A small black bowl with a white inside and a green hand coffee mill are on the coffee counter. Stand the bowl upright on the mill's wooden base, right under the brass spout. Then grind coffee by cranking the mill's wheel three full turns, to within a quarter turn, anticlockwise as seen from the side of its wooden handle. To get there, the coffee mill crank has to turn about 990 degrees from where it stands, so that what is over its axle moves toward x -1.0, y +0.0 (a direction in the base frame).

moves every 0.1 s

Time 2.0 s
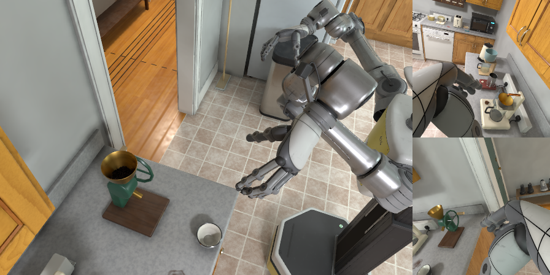C550 R576670487476558422406506533104t509490633i525612635m507613635r489613631e671684569 L527628343430569518516491598103t509510633i525388635m506387635r489387631e576654416

R501499498 L501500498
Li499500500m500502500
Li497500500m499521498r499511501
Li494500500m498547484r499545493
Li493500500m500559458r500564468
Lm501543454r501555443
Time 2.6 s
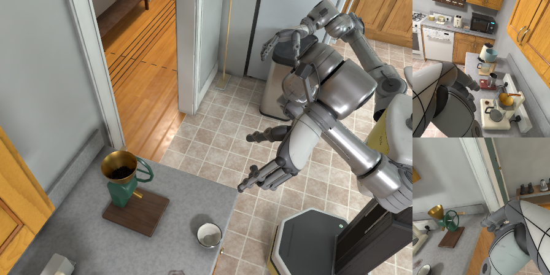C550 R576670487476558422406506533104t509490633i525612635m507613635r489613631e671684569 L527628343430569518516491598078t509510633i518387634m505444608r487443613e576654416

Li497500500m502519466r502526449
hold
Lm500502493r500500492
Lt500498501i499503501m500500495r500500497
L502506499499502500500t501494501i500507501m500500496
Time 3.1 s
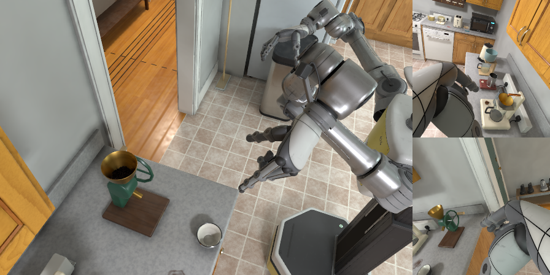C550 R576670487476558422406506533104t509490633i525612635m507613635r489613631e671684569 L527628343430569518516491598072t509509633i516389635m506453581r489457572e576654416

L503516501496505499500t501491501i500510501
L503527503493508499500t501490500i500510500
L504535505490511498500i500510500
L505541506489513498500i500510500
L505544506489514497500t500498499i500511500
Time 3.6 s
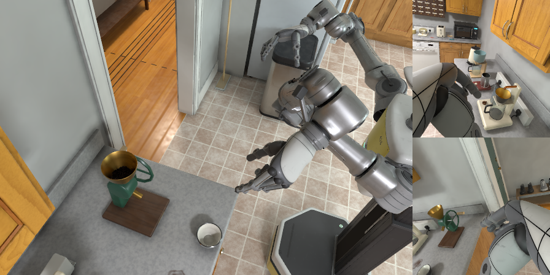C550 R576670487476558422406506533104t509490633i525612635m507613635r489613631e671684569 L528645346435573519533505594052t511498634i516406636m507453581r489457571e576665422

L505546505488514497500t501495500i500511500
L506546505488514497500t501491500i500511500e495540509
L506546506488514497500t502490500i500511500e488549498
L505546506488514497500t502490500i500511500e486555493
L504547506489514497500t502490500i500506500e485560488
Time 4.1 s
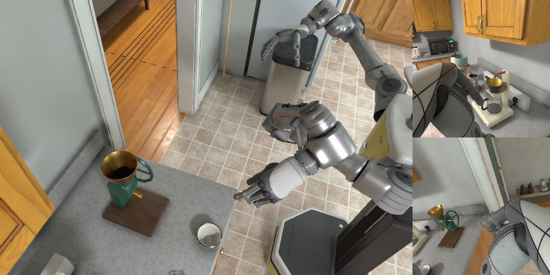C550 R576670487476558422406506533104t509490633i525612635m507613635r489613631e671684569 L531670350442580517556523580031t513486634i516423636m507453580r489457571e572687424

L505546506489515497500t502491500i500506500e488561485
L505546506489515497500t501492500e492561482
L506545506489515497500t502491500e497560483
L506547506489515497500t500498500i500505499e501565480
L505546507489515497500t501486497i502516495m500500497r500500498e506566478
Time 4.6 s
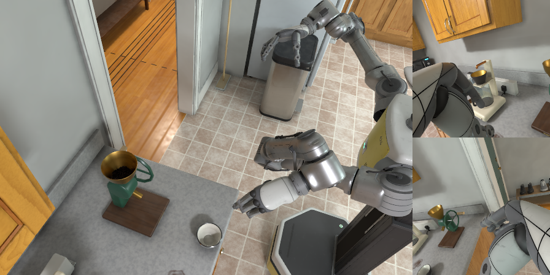C550 R576670487476558422406506533104t509490633i525612635m507613635r489613631e671684569 L534694354450586512575536556018t514475634i517429635m507453580r489457571e569718416

L505546507489514497500t500499500i499500500m500499500r501500500e513565480
L505547507489515497500t500498500i499495501e519560486
L505547507489515497500t500494499i500501500m500499500r500500499e525558489
L505547507489515498500t500500501i500496501m500500501r500500501e530560484
L504548507489514498500m500501500e537566476
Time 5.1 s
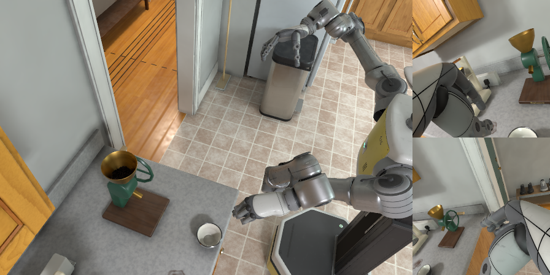C550 R576670487476558422406506533104t509490633i525612635m507613635r489613631e671684569 L536716358455589506586541529008t516467633i517433634m507452579r489457570e579750407

L502550506490513497500i499494501r500500501e542552493
L500548505491512498500e544534512
L498545505493510499500e544534506
L496540504495507499500e542540486
L493535501497504499500e539539474
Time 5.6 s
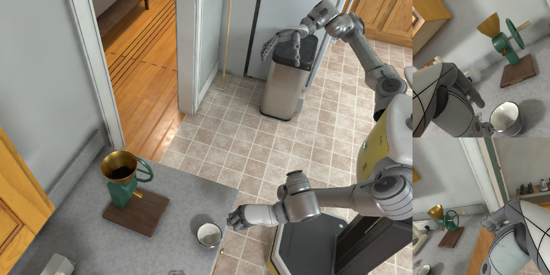C550 R576670487476558422406506533104t509490633i525612635m507613635r489613631e671684569 L536740361459591499591541505014t515471635i516428635m507453580r489457571e600772404

L492529499499503500500e534532473
L492525498500502500500e528525476
L494516499e518516483
L497507499
hold
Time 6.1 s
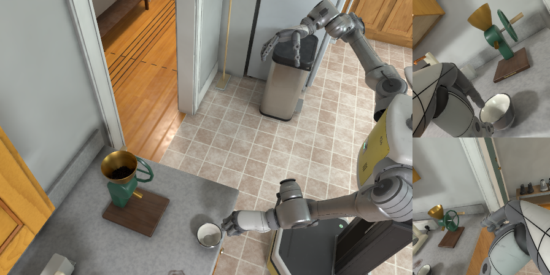C550 R576670487476558422406506533104t509490633i525612635m507613635r489613631e671684569 L532751361460591499591540502015t515471635i516428635m507453580r489457571e612783393

hold
L501499499
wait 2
L501499498
hold
L501499498
hold
L501499499
L500501499
L497509499e511508492
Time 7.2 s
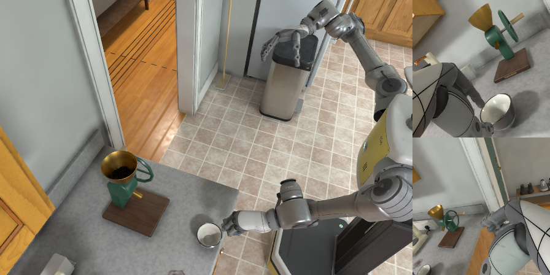C550 R576670487476558422406506533104t509490633i525612635m507613635r489613631e671684569 L532750361459591499591541502015t515471635i516428635m507453580r489457571e612783393

L494517499e519514483
L492521500e523515479
L492522500e522514479
L493520500e520512479
L494518499e517510479
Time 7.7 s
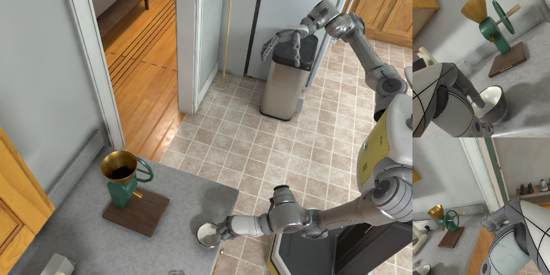C550 R576670487476558422406506533104t509490633i525612635m507613635r489613631e671684569 L528761361460592499592540502015t515471635i516428635m507453580r489457571e621790383

L495514499500500501500e514508482
L497511499e510506487
L499506500e505503494
L500502500500500500500e502500498
hold
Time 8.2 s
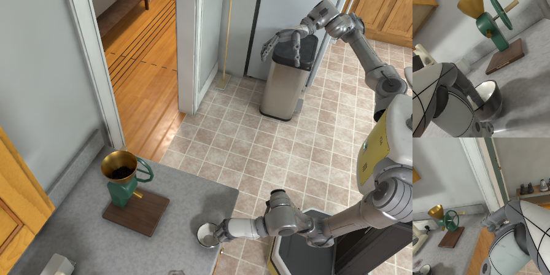C550 R576670486476558422406506533104t509490633i525612635m507613635r489613631e671684569 L527766362459591499591541502015t515471635i516428635m507453580r489457571e626792377

L501499499t501496500i500502500
Lt501494500i500505500
Lt501494500
Lt501495500i500505500
Lt501495500i501505500
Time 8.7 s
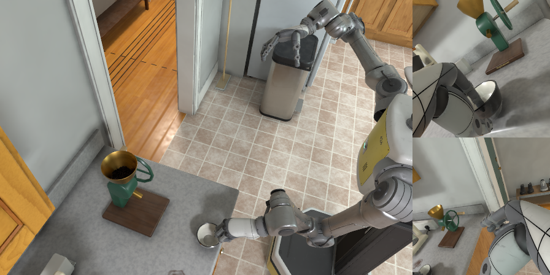C550 R576670487476558422406506533104t509490633i525612635m507613635r489613631e671684569 L527765361459591499591541502007t516466635i517432635m507453580r489457571e626792377

Lt501495500i501505500
Lt501495500i501505500
Lt501495500i500505500
Lt501495500i499500500
Lt501495500
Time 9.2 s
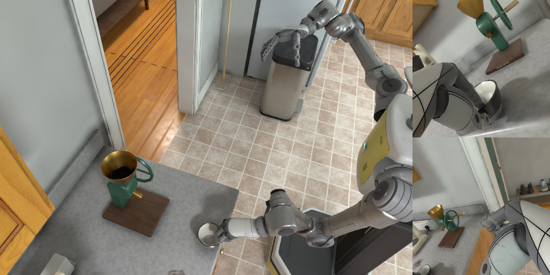C550 R576670487476558422406506533104t509490633i525612635m507613635r489613631e671684569 L527765361459591499591541502000t517458635i517438636m507453580r489457571e626792377

L501497499t500497499i501505499
L501489499500500502500t501487494i503517494m500500498r500500498e496501489
L501481499500500504500t502476488i505529487m500500496r500500497e494501479
L501476498500500505500t504468482i507533482r500500497e492501473
L502477498500500505500t504469484i506532483m500500497r500500497e492499475
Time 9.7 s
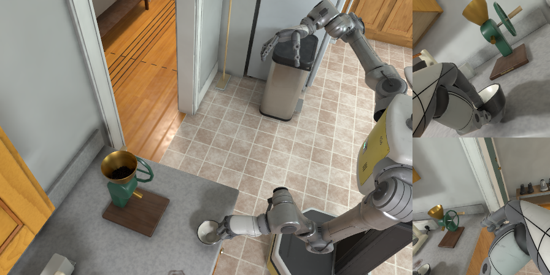C550 R576670487476558422406506533104t509490633i525612635m507613635r489613631e671684569 L526759361455590498590545502000t518454633i518440635m507453577r489457569e624792370

L502486499t504470484m500500497r500500497e495499484
Lt503471485m500500497r500500497
Lt503470484m500500497r500500497
Lt503471485m500500497r500499497
L498498500t504470484m500500497r500499497
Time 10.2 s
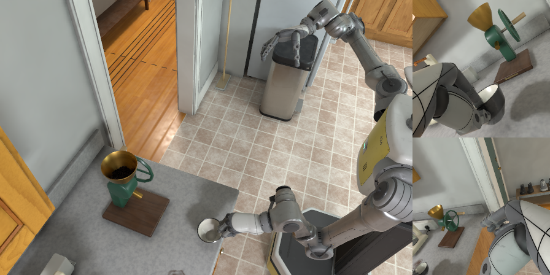C550 R576670487476558422406506533104t509490633i525612635m507613635r489613631e671684569 L527756361454589498588547502000t518454633i518440635m507453573r489456564e622792366

L489498503500502501500t504471484m500500497r500499497e493498488
L479498506500503501500t504471484m500500497e487496475
L469499509500504500500t504471485m500499497r500499498e480492466
L461499511501505500500t504471485e474488475
L455499513501506501500t504471485r499498499
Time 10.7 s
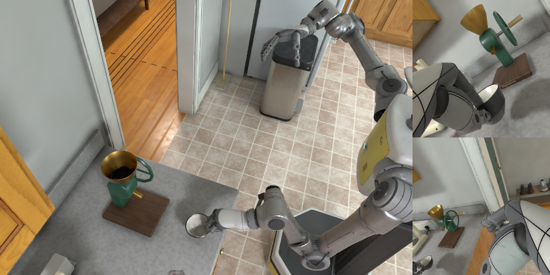C550 R576670486476558422406506533104t509490633i525612635m507613635r489613631e671684569 L514755366454589501589546497000t518454633i518440635m507452568r489455560e614789356

L453498515500507501500t504471485
L452497516500507501500t504471485
L452497516500507501500t504471485i507532482
L453498515501506501500t504471485
L455498514501506501500t504471485
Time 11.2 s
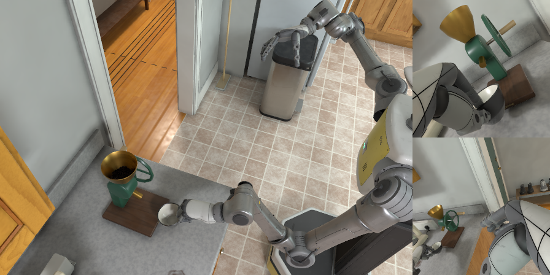C550 R576670486476558422406506533104t509490633i525612635m507613635r489613631e671684569 L489755375455589506588546487000t518454633i517440635m507452568r489453560e597780356

L459499514500505502500t504471485
L463500513500503502500t504471485
L468502512t504471485
L472503510501501501500t504471485
L478505508t504471485
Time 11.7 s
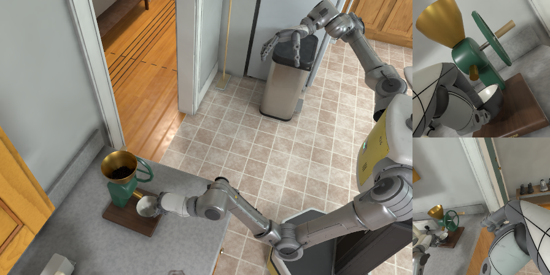C550 R576670486476558422406506533104t509490633i525612635m507613635r489613631e671684569 L470757382455589509587546483000t518454633i517440635m507452568r489453560e586772359

L484507506t504471485
L491509504t504471485
L497508502t504471485
L500505500t504471485
Lt504471485
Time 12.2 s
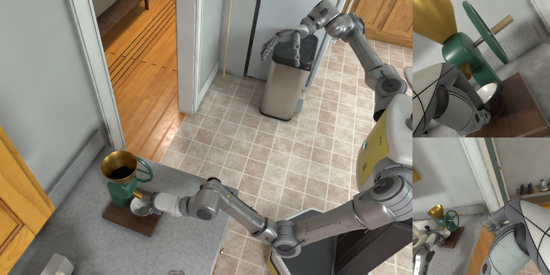C550 R576670486476558422406506533104t509490633i525612635m507613635r489613631e671684569 L466761384454588509587547483000t518454633i518441635m507452568r489453560e585771361

Lt504471485
Lt504471485
Lt503479490i505523489
Lt501494498i501507498
Lt500501500i500499500
hold
L501500500i500499500
Lt500500499
Lt500503500i500497500
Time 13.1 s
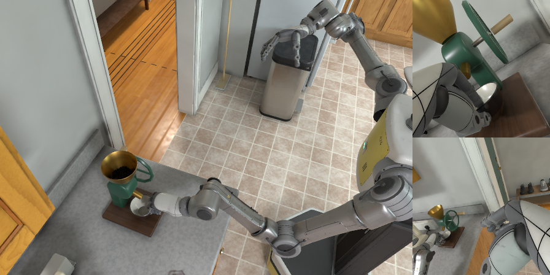C550 R576670486476558422406506533104t509490633i525612635m507613635r489613631e671684569 L466761384454588509587547483000t518456633i517438636m507452568r489453560e585771361

Lt498510500i499493499m500500502r500502504
Lt498512501i499490499m500501508r500501505
Li499494500m500500506r500501506
Lt499504501i499498501m500500503r501501506
Lm500502504r501501505
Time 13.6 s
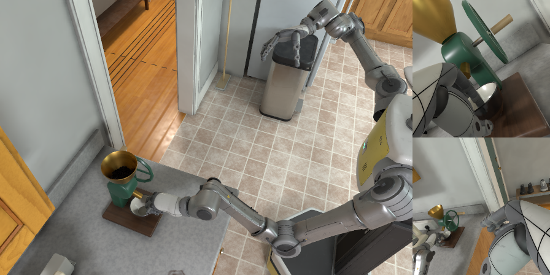C550 R576670486476558422406506533104t509490633i525612635m507613635r489613631e671684569 L466761384454588509587547483011t515468634i516429636m507452574r489455568e585771361

L502497499m500502505r501502504
L506489498i500501500r500501503
L511480498
L516470499499500501500m500499502
L518464503498500501500
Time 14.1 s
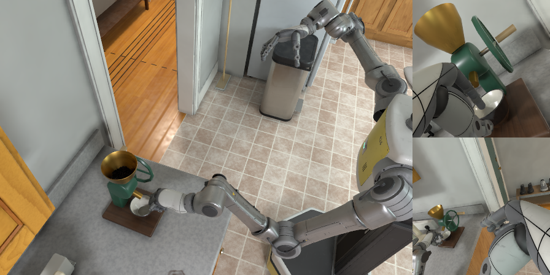C550 R576670486476558422406506533104t509490633i525612635m507613635r489613631e671684569 L470752383453588509586548482010t515468634i516430636m507454579r489457571e585771361

L517462516497501502500
L515463528495502504500
L514466536493502505500
L512467538493501505500
L511467538493501506500
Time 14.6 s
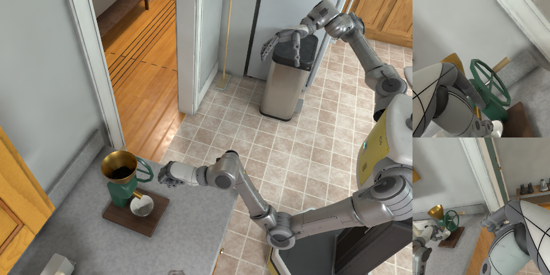C550 R576670487476558422406506533104t509490633i525612635m507613635r489613631e671684569 L477734399446584501582552476010t515468634i516430636m507454580r489457571e581767367

L508467538493502506500t500502500i500499500
L500468538494502505500t499505500i500496500
L490471537495502504500t499508500i500493500
L477476533496501504500
L467481528497501503500
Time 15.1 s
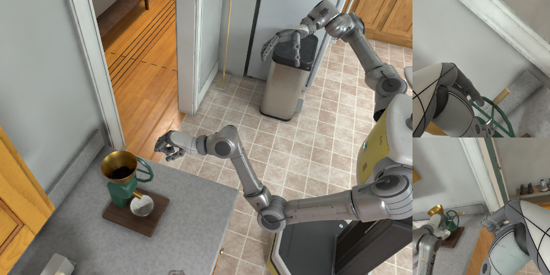C550 R576670487476558422406506533104t509490633i525612635m507613635r489613631e671684569 L474721416440580495577556469020t514475634i516424636m507453580r489457571e573757378

L460486521
L457490515
L459493511
L462494509
L467495507
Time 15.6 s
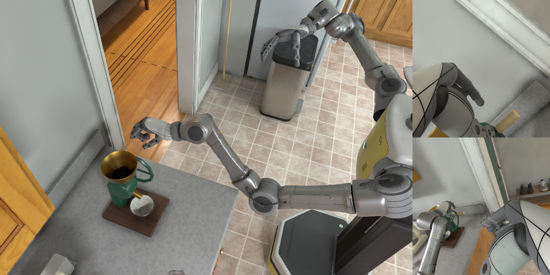C550 R576670487476558422406506533104t509490633i525612635m507613635r489613631e671684569 L451716426440580494577555467021t514476634i516423636m507453580r489457571e564740386

L471496506
L475497505
L480497503
L490498501
hold
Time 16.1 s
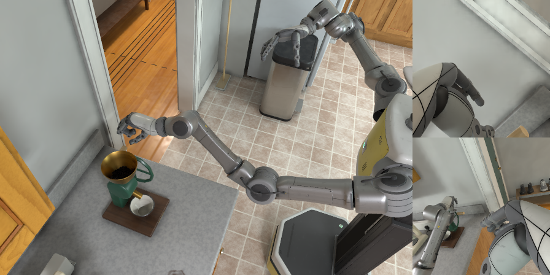C550 R576670487476558422406506533104t509490633i525612635m507613635r489613631e671684569 L441714429439579494576556467021t514476634i516423636m507453580r489457571e561728390

L501499498500500501500
hold
R501500499 L501500498
R501505499e497508500 L501505499e499504501
R501513499e497516500 L501513499e499512501
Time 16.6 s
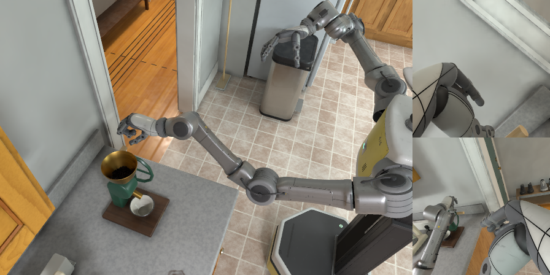C550 R576671487476558422406506533104t509490633i525612635m507613635r489613631e671685569 L441715429439579494576556467021t514476634i516423636m507453580r489457571e561729390

R500521499e497524500 L501522498e500519501
R500524499e498525500 L501524498e501521501
R501524498e498524500 L501524499e500521501
R502519498e497523499 L501519499e499519502
R502511498e496517499 L501511498e498512502
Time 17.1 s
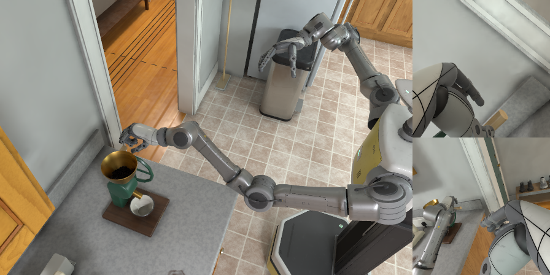C550 R576684487476558422406506533104t509490633i525612635m507613635r489613631e671696569 L441728429439579494576556467021t514476634i516423636m507453580r489457571e561741390

hold
hold
hold
hold
R500500499
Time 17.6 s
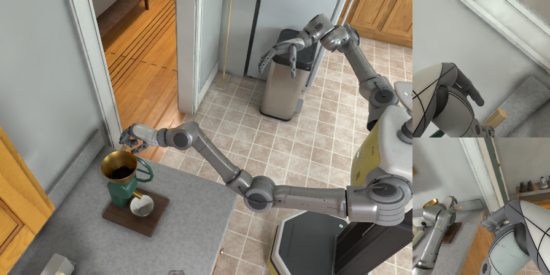C550 R576684487476558422406506533104t509490633i525612635m507613635r489613631e671698569 L441728429439579494576556467021t514476634i516423636m507453580r489457571e560742390

L497505499
L490513498
L484519496
L483520496501501500500
L486518496
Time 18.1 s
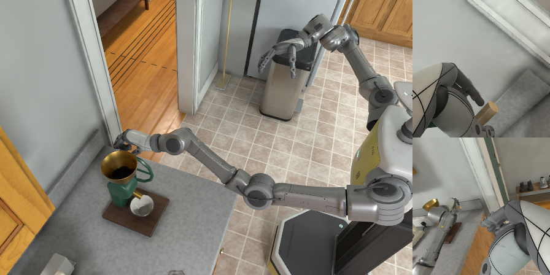C550 R576684487476558422406506533104t509490633i525612635m507613635r489613631e671698569 L435735429439579494576556467021t514476634i516423636m507453580r489457571e560740391

L489514497
L493509497
hold
hold
L501501498t501497500i500503500
Lt501494500i500506500
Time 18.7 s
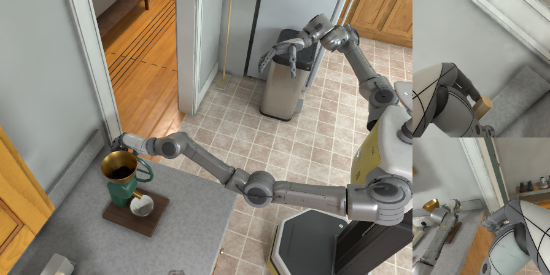C550 R576684487476558422406506533104t509490633i525612635m507613635r489613631e671698569 L431739428439579495576557467021t514476634i516423636m507453580r489457571e559737392

Lt501494500i500506500
Lt501495500i500507500
Lt501496500i501507500
Lt501496500i501507500
Lt501496500i501507500
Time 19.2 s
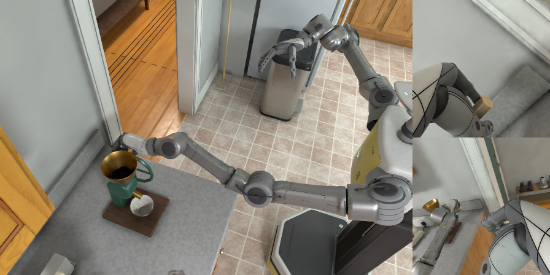C550 R576684487476558422406506533104t509490633i525612635m507613635r489613631e671698569 L431739428439579495576556467008t516468634i517434636m507453580r489457571e559737392

Lt500496500i500507500
Lt501496500i501507500
Lt501496500i501507499
Lt501495500
Lt501495500i500502499
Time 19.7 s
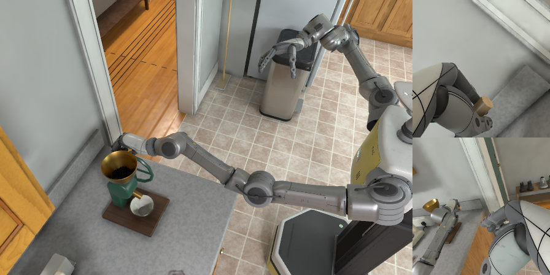C550 R576684487476558422406506533104t509490633i525612635m507613635r489613631e671698569 L431740428439579495576556467000t516463635i518442636m507453579r489457571e559737392

Lt500497499i500505499
Lt500492497i501510497m500500498r500500497
Lt501488495i503515494m500500497
Lt501488496i503517494m500500496r500500497
Lt500489496i502513495m500500497r500500497
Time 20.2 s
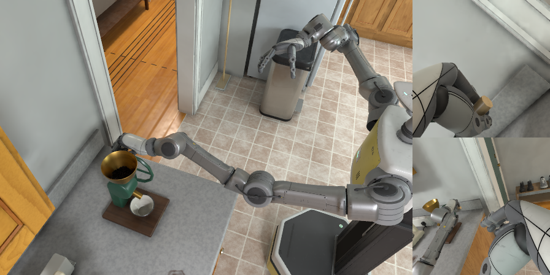C550 R576684487476558422406506533104t509490633i525612635m507613635r489613631e671698569 L431740428439579495576556467000t517460633i519445635m507453577r489456569e559737392

Lt500489497m500500497r500500497
Lt500490497m500500497r500500497
Lt500490497m500500497r500500497
Lt500489497m500500497r500499497
L502496498t500489497m500500497r500499497
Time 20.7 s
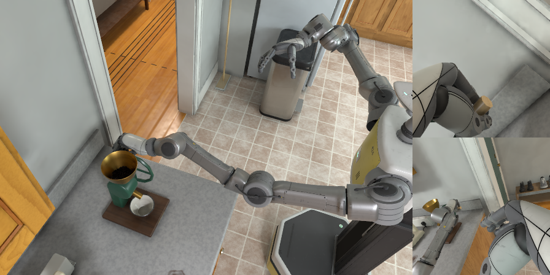C550 R576684487476558422406506533104t509490633i525612635m507613635r489613631e671698569 L431740428439579495576556467000t517460633i518444635m507453572r489456564e559737392

L500487498t500489497m500500497r500499497
L500476497t500489497m500499497r500499498
L512461493t501488496i502509496
L527455487500500501500t501487496r500498499
L542462482t501488496m500499499
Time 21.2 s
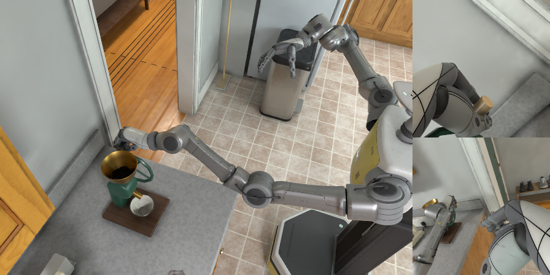C550 R576684487476558422406506533104t509490633i525612635m507613635r489613631e671698569 L434728426438579495575557467000t517460633i519445635m507452568r489454561e559737389

L552477478t500490497i501511496
L555497478t499493498i501512496
L552515479t499494498
L543533483t499493498i502512496
L533545487t500492497
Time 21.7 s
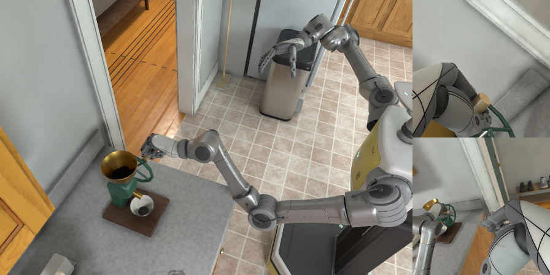C550 R576684487476558422406506533104t509490633i525612635m507613635r489613631e671698569 L460728416438578495575558467000t517458633i518446635m507451567r489453560e567761379

L518554493t500491497
L503558498t500491497
L486556504t500490497
L471551510t500491497
L459539515t500490497
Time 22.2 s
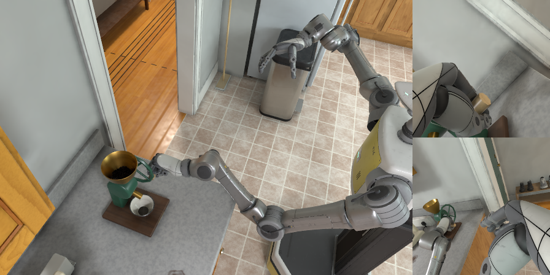C550 R576684487476558422406506533104t509490633i525612635m507613635r489613631e671698569 L461752415438579495575557467000t517459633i518447635m507451565r489453560e575774378

L450524519t500489496
L447505520t500489496
L449488519t500488496
L456471516t500488496i502508497
L466457513t500487496
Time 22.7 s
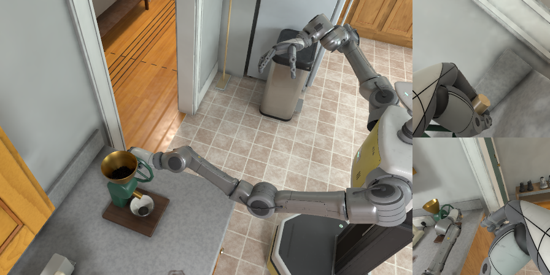C550 R576684487476558422406506533104t509490633i525612635m507613635r489613631e671698569 L434754426439579494576556467000t517460634i519448634m507451564r489453560e563748390

L482447506t500488496i501507497
L497441501t501488496i501509496
L514442494t501488496
L530444489t501488496
L544457483t501488496
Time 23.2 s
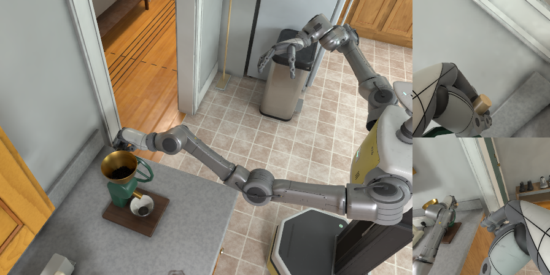C550 R576684487476558422406506533104t509490633i525612635m507613635r489613631e671698569 L434728426438578495575557467000t517460633i519447635m507451567r489453560e559737392

L552474480t500490497
L555495478t500491498
L553512479t500492498i502514495e518547482
L546530482t500492498
L536543486t500492497
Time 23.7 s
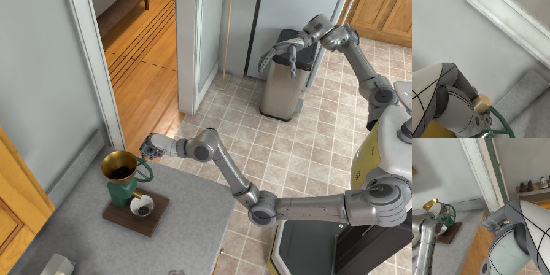C550 R576684487476558422406506533104t509490633i525612635m507613635r489613631e671698569 L459728416438578495575558467000t517460634i521446635m507451567r489453560e567761383

L521552491t500491497i499512495
L507555497t501490497i499512495
L490554503t501490497
L476551508t501490497
L462540513t500489497
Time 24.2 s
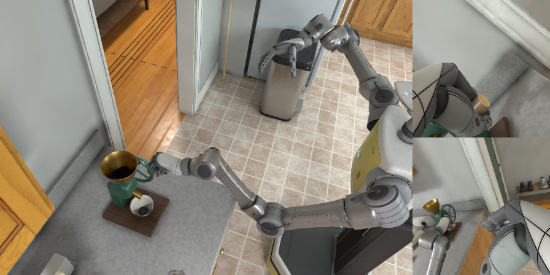C550 R576684486476558422406506533104t509490633i525612635m507613635r489613631e671698569 L459753416438579494576557468000t517461634i520448635m507451564r489453560e576774381

L452528517t501488497
L447509519t501487496i501509496
L447491519t501486496i500507497
L454471516t501485496i500506498
L465456512t502484495i500504498
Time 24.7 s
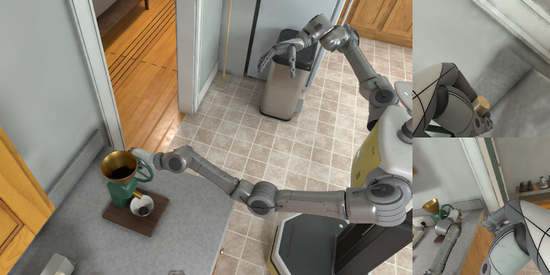C550 R576684487476558422406506533104t509490633i525612635m507613635r489613631e671698569 L436757425439579494576556467000t516464635i519452633m507451564r489453560e564749392

L481445506
L496440501t501485496
L513442495t501486496i501507497
L528446489t501487496
L542459484t501487496i502508497
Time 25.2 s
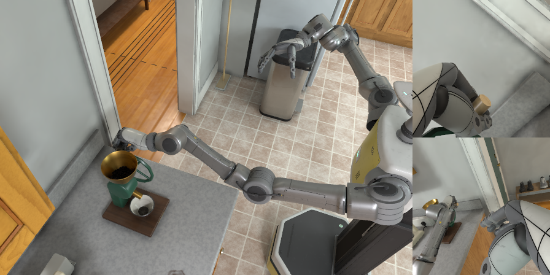C550 R576684487476558422406506533104t509490633i525612635m507613635r489613631e671698569 L433728427438578495575557467000t517461634i518448634m507451567r489453560e560736393

L551473480t501489497i502511496
L555492479t500490497i502512495
L554510479t500491497
L548528481t500489496i502512495
L538541484t500489497
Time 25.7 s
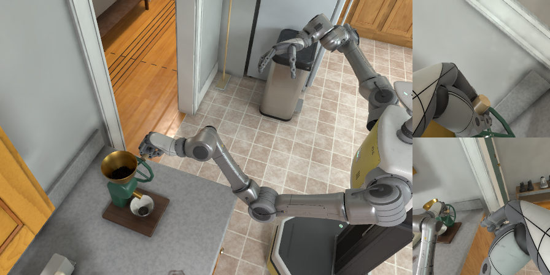C550 R576684487476558422406506533104t509490633i525612635m507613635r489613631e671698569 L458727417437578495575558467000t517460634i518448634m507451567r489453560e568760387

L524551490t500490497e523541477
L509557496t500490497e520532477
L491557502t500490497
L476553508t500490497
L463541513t500490497
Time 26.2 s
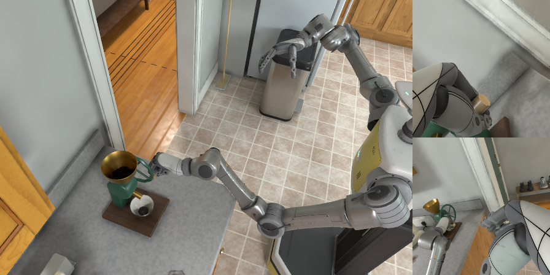C550 R576684486476558422406506533104t509490633i525612635m507613635r489613631e671698569 L460753416438578494575557467000t517460634i519448634m507451565r489453560e577774380

L453529517t500489497
L448509518t500489496
L449493518t500488496
L462480514t500488496
L477476509t500487496
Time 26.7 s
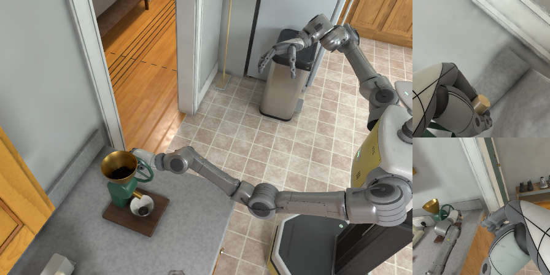C550 R576684487476558422406506533104t509490633i525612635m507613635r489613631e671698569 L437757425439579494576556467000t517462634i519450634m507451565r489453560e565752390

L490482504t500487496i501508497
Lt500487496
Lt500487496i501509496
Lt500487496
Lt500487496i502510496
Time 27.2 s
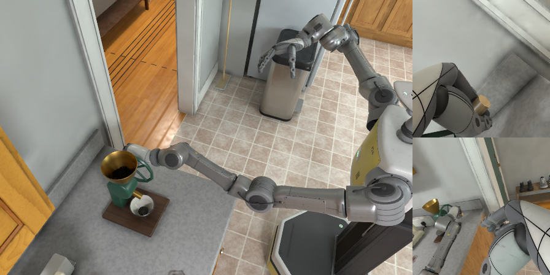C550 R576684487476558422406506533104t509490633i525612635m507613635r489613631e671698569 L433753427438579495575557467000t517462634i519450634m507451567r489453560e563747392

Lt500487496
L503495499t500487496
L504494499t499487496
Lt500487496
Lt500487496
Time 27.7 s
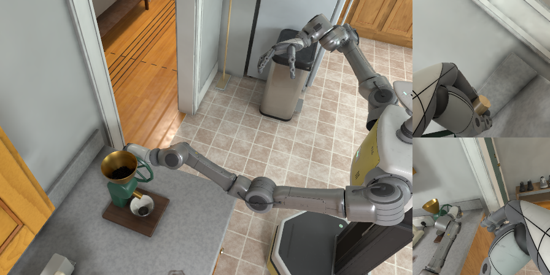C550 R576684487476558422406506533104t509490633i525612635m507613635r489613631e671698569 L433753427438579495575557467000t517462634i520449635m507451567r489453560e563747392

Lt500487496
Lt500487496
L503496499t499492498i500506498
Lt500499500i500501500
Lt500501500i501500500
Li501500500
Lt500499499
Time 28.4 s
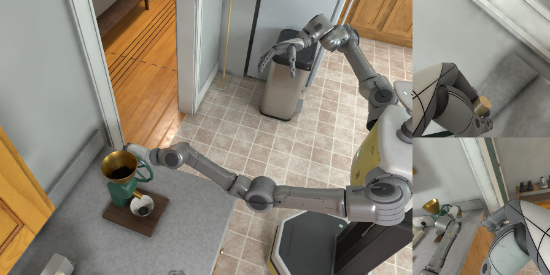C550 R576684487476558422406506533104t509490633i525612635m507613635r489613631e671697569 L433752427438578495575557467000t516465635i520447635m507451567r489453560e563747392

Lt500499499i499499500
L503498498t500502499i499496500
Lt499506499i498488499m500501505r500502504
Lt499510500i497479498m500502508r500503507
Lt498513500i496474499m500501509r500503507
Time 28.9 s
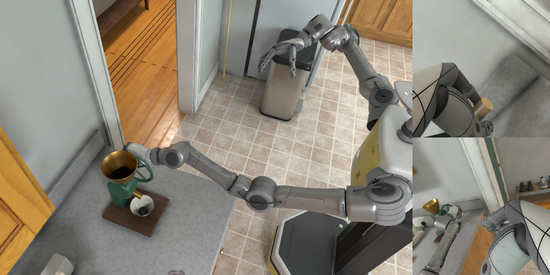C550 R576684487476558422406506533104t509490633i525612635m507613635r489613631e671698569 L433751427438578495575557467009t515471634i518438635m507453572r489455564e563747392

Lt498511500i498483500m500502505r500501506
Lt499506500i500494501m500501504r500500504
L504498499t500501500m499500503r500500503
L509491499m499500504
L517482500t501498500m499499503r500500501
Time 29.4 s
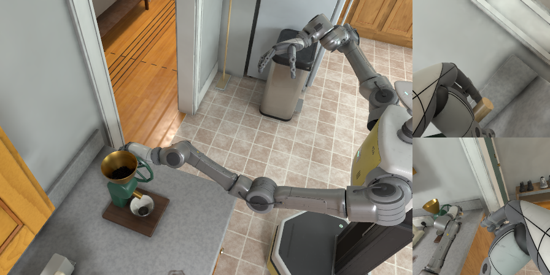C550 R576684487476558422406506533104t509490633i525612635m507613635r489613631e671698569 L435750427438579495575557467026t514480634i517422635m507454579r489456571e563748392

L525472503t500497500m500499502
L533470507t500497500
L539474512t500497500e507516496
L543481517e506516493
L542486518e505514491
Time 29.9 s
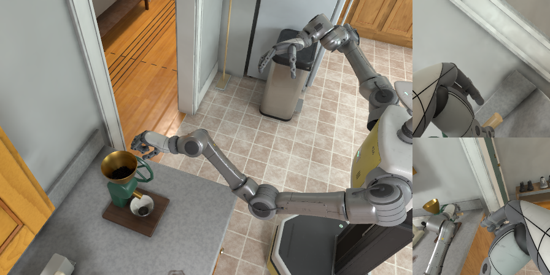C550 R576684487476558422406506533104t509490633i525612635m507613635r489613631e671698569 L452738431438578495575557467023t514477634i517422635m507453581r489456571e567757389

L540490519e506511498
L536492517e504508498
L532492516e502504496
L528493512e501503499
L521495509
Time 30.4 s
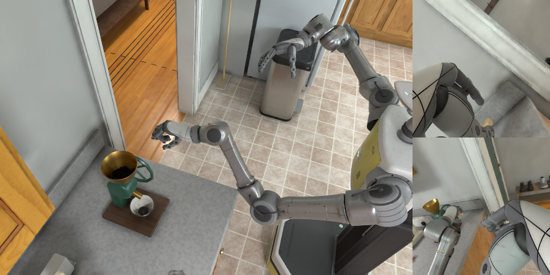C550 R576684487476558422406506533104t509490633i525612635m507613635r489613631e671698569 L469733440438578495575557467023t514476634i517422635m507453581r489456571e570762387

L512498505
hold
hold
hold
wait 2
L500500499
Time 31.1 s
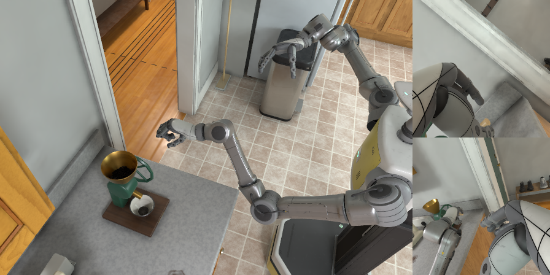C550 R576684487476558422406506533104t509490633i525612635m507613635r489613631e671698569 L472733441438579495575557467023t514476634i517422635m507453581r489456571e570763388

L499500499
hold
hold
hold
hold
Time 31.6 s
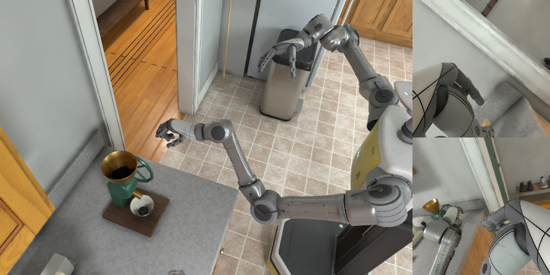C550 R576684487476558422406506533104t509490633i525612635m507613635r489613631e671698569 L472733441439579495576557467023t514476634i517422635m507453581r489456571e570763388

hold
hold
hold
hold
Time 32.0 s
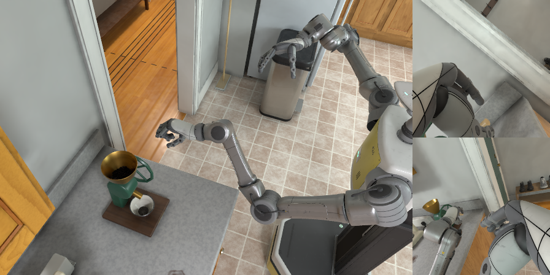C550 R576684487476558422406506533104t509490633i525612635m507613635r489613631e671698569 L472733441439579495576557467023t514476634i517422635m507453581r489456571e570763388

hold
hold
hold
hold
hold
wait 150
done
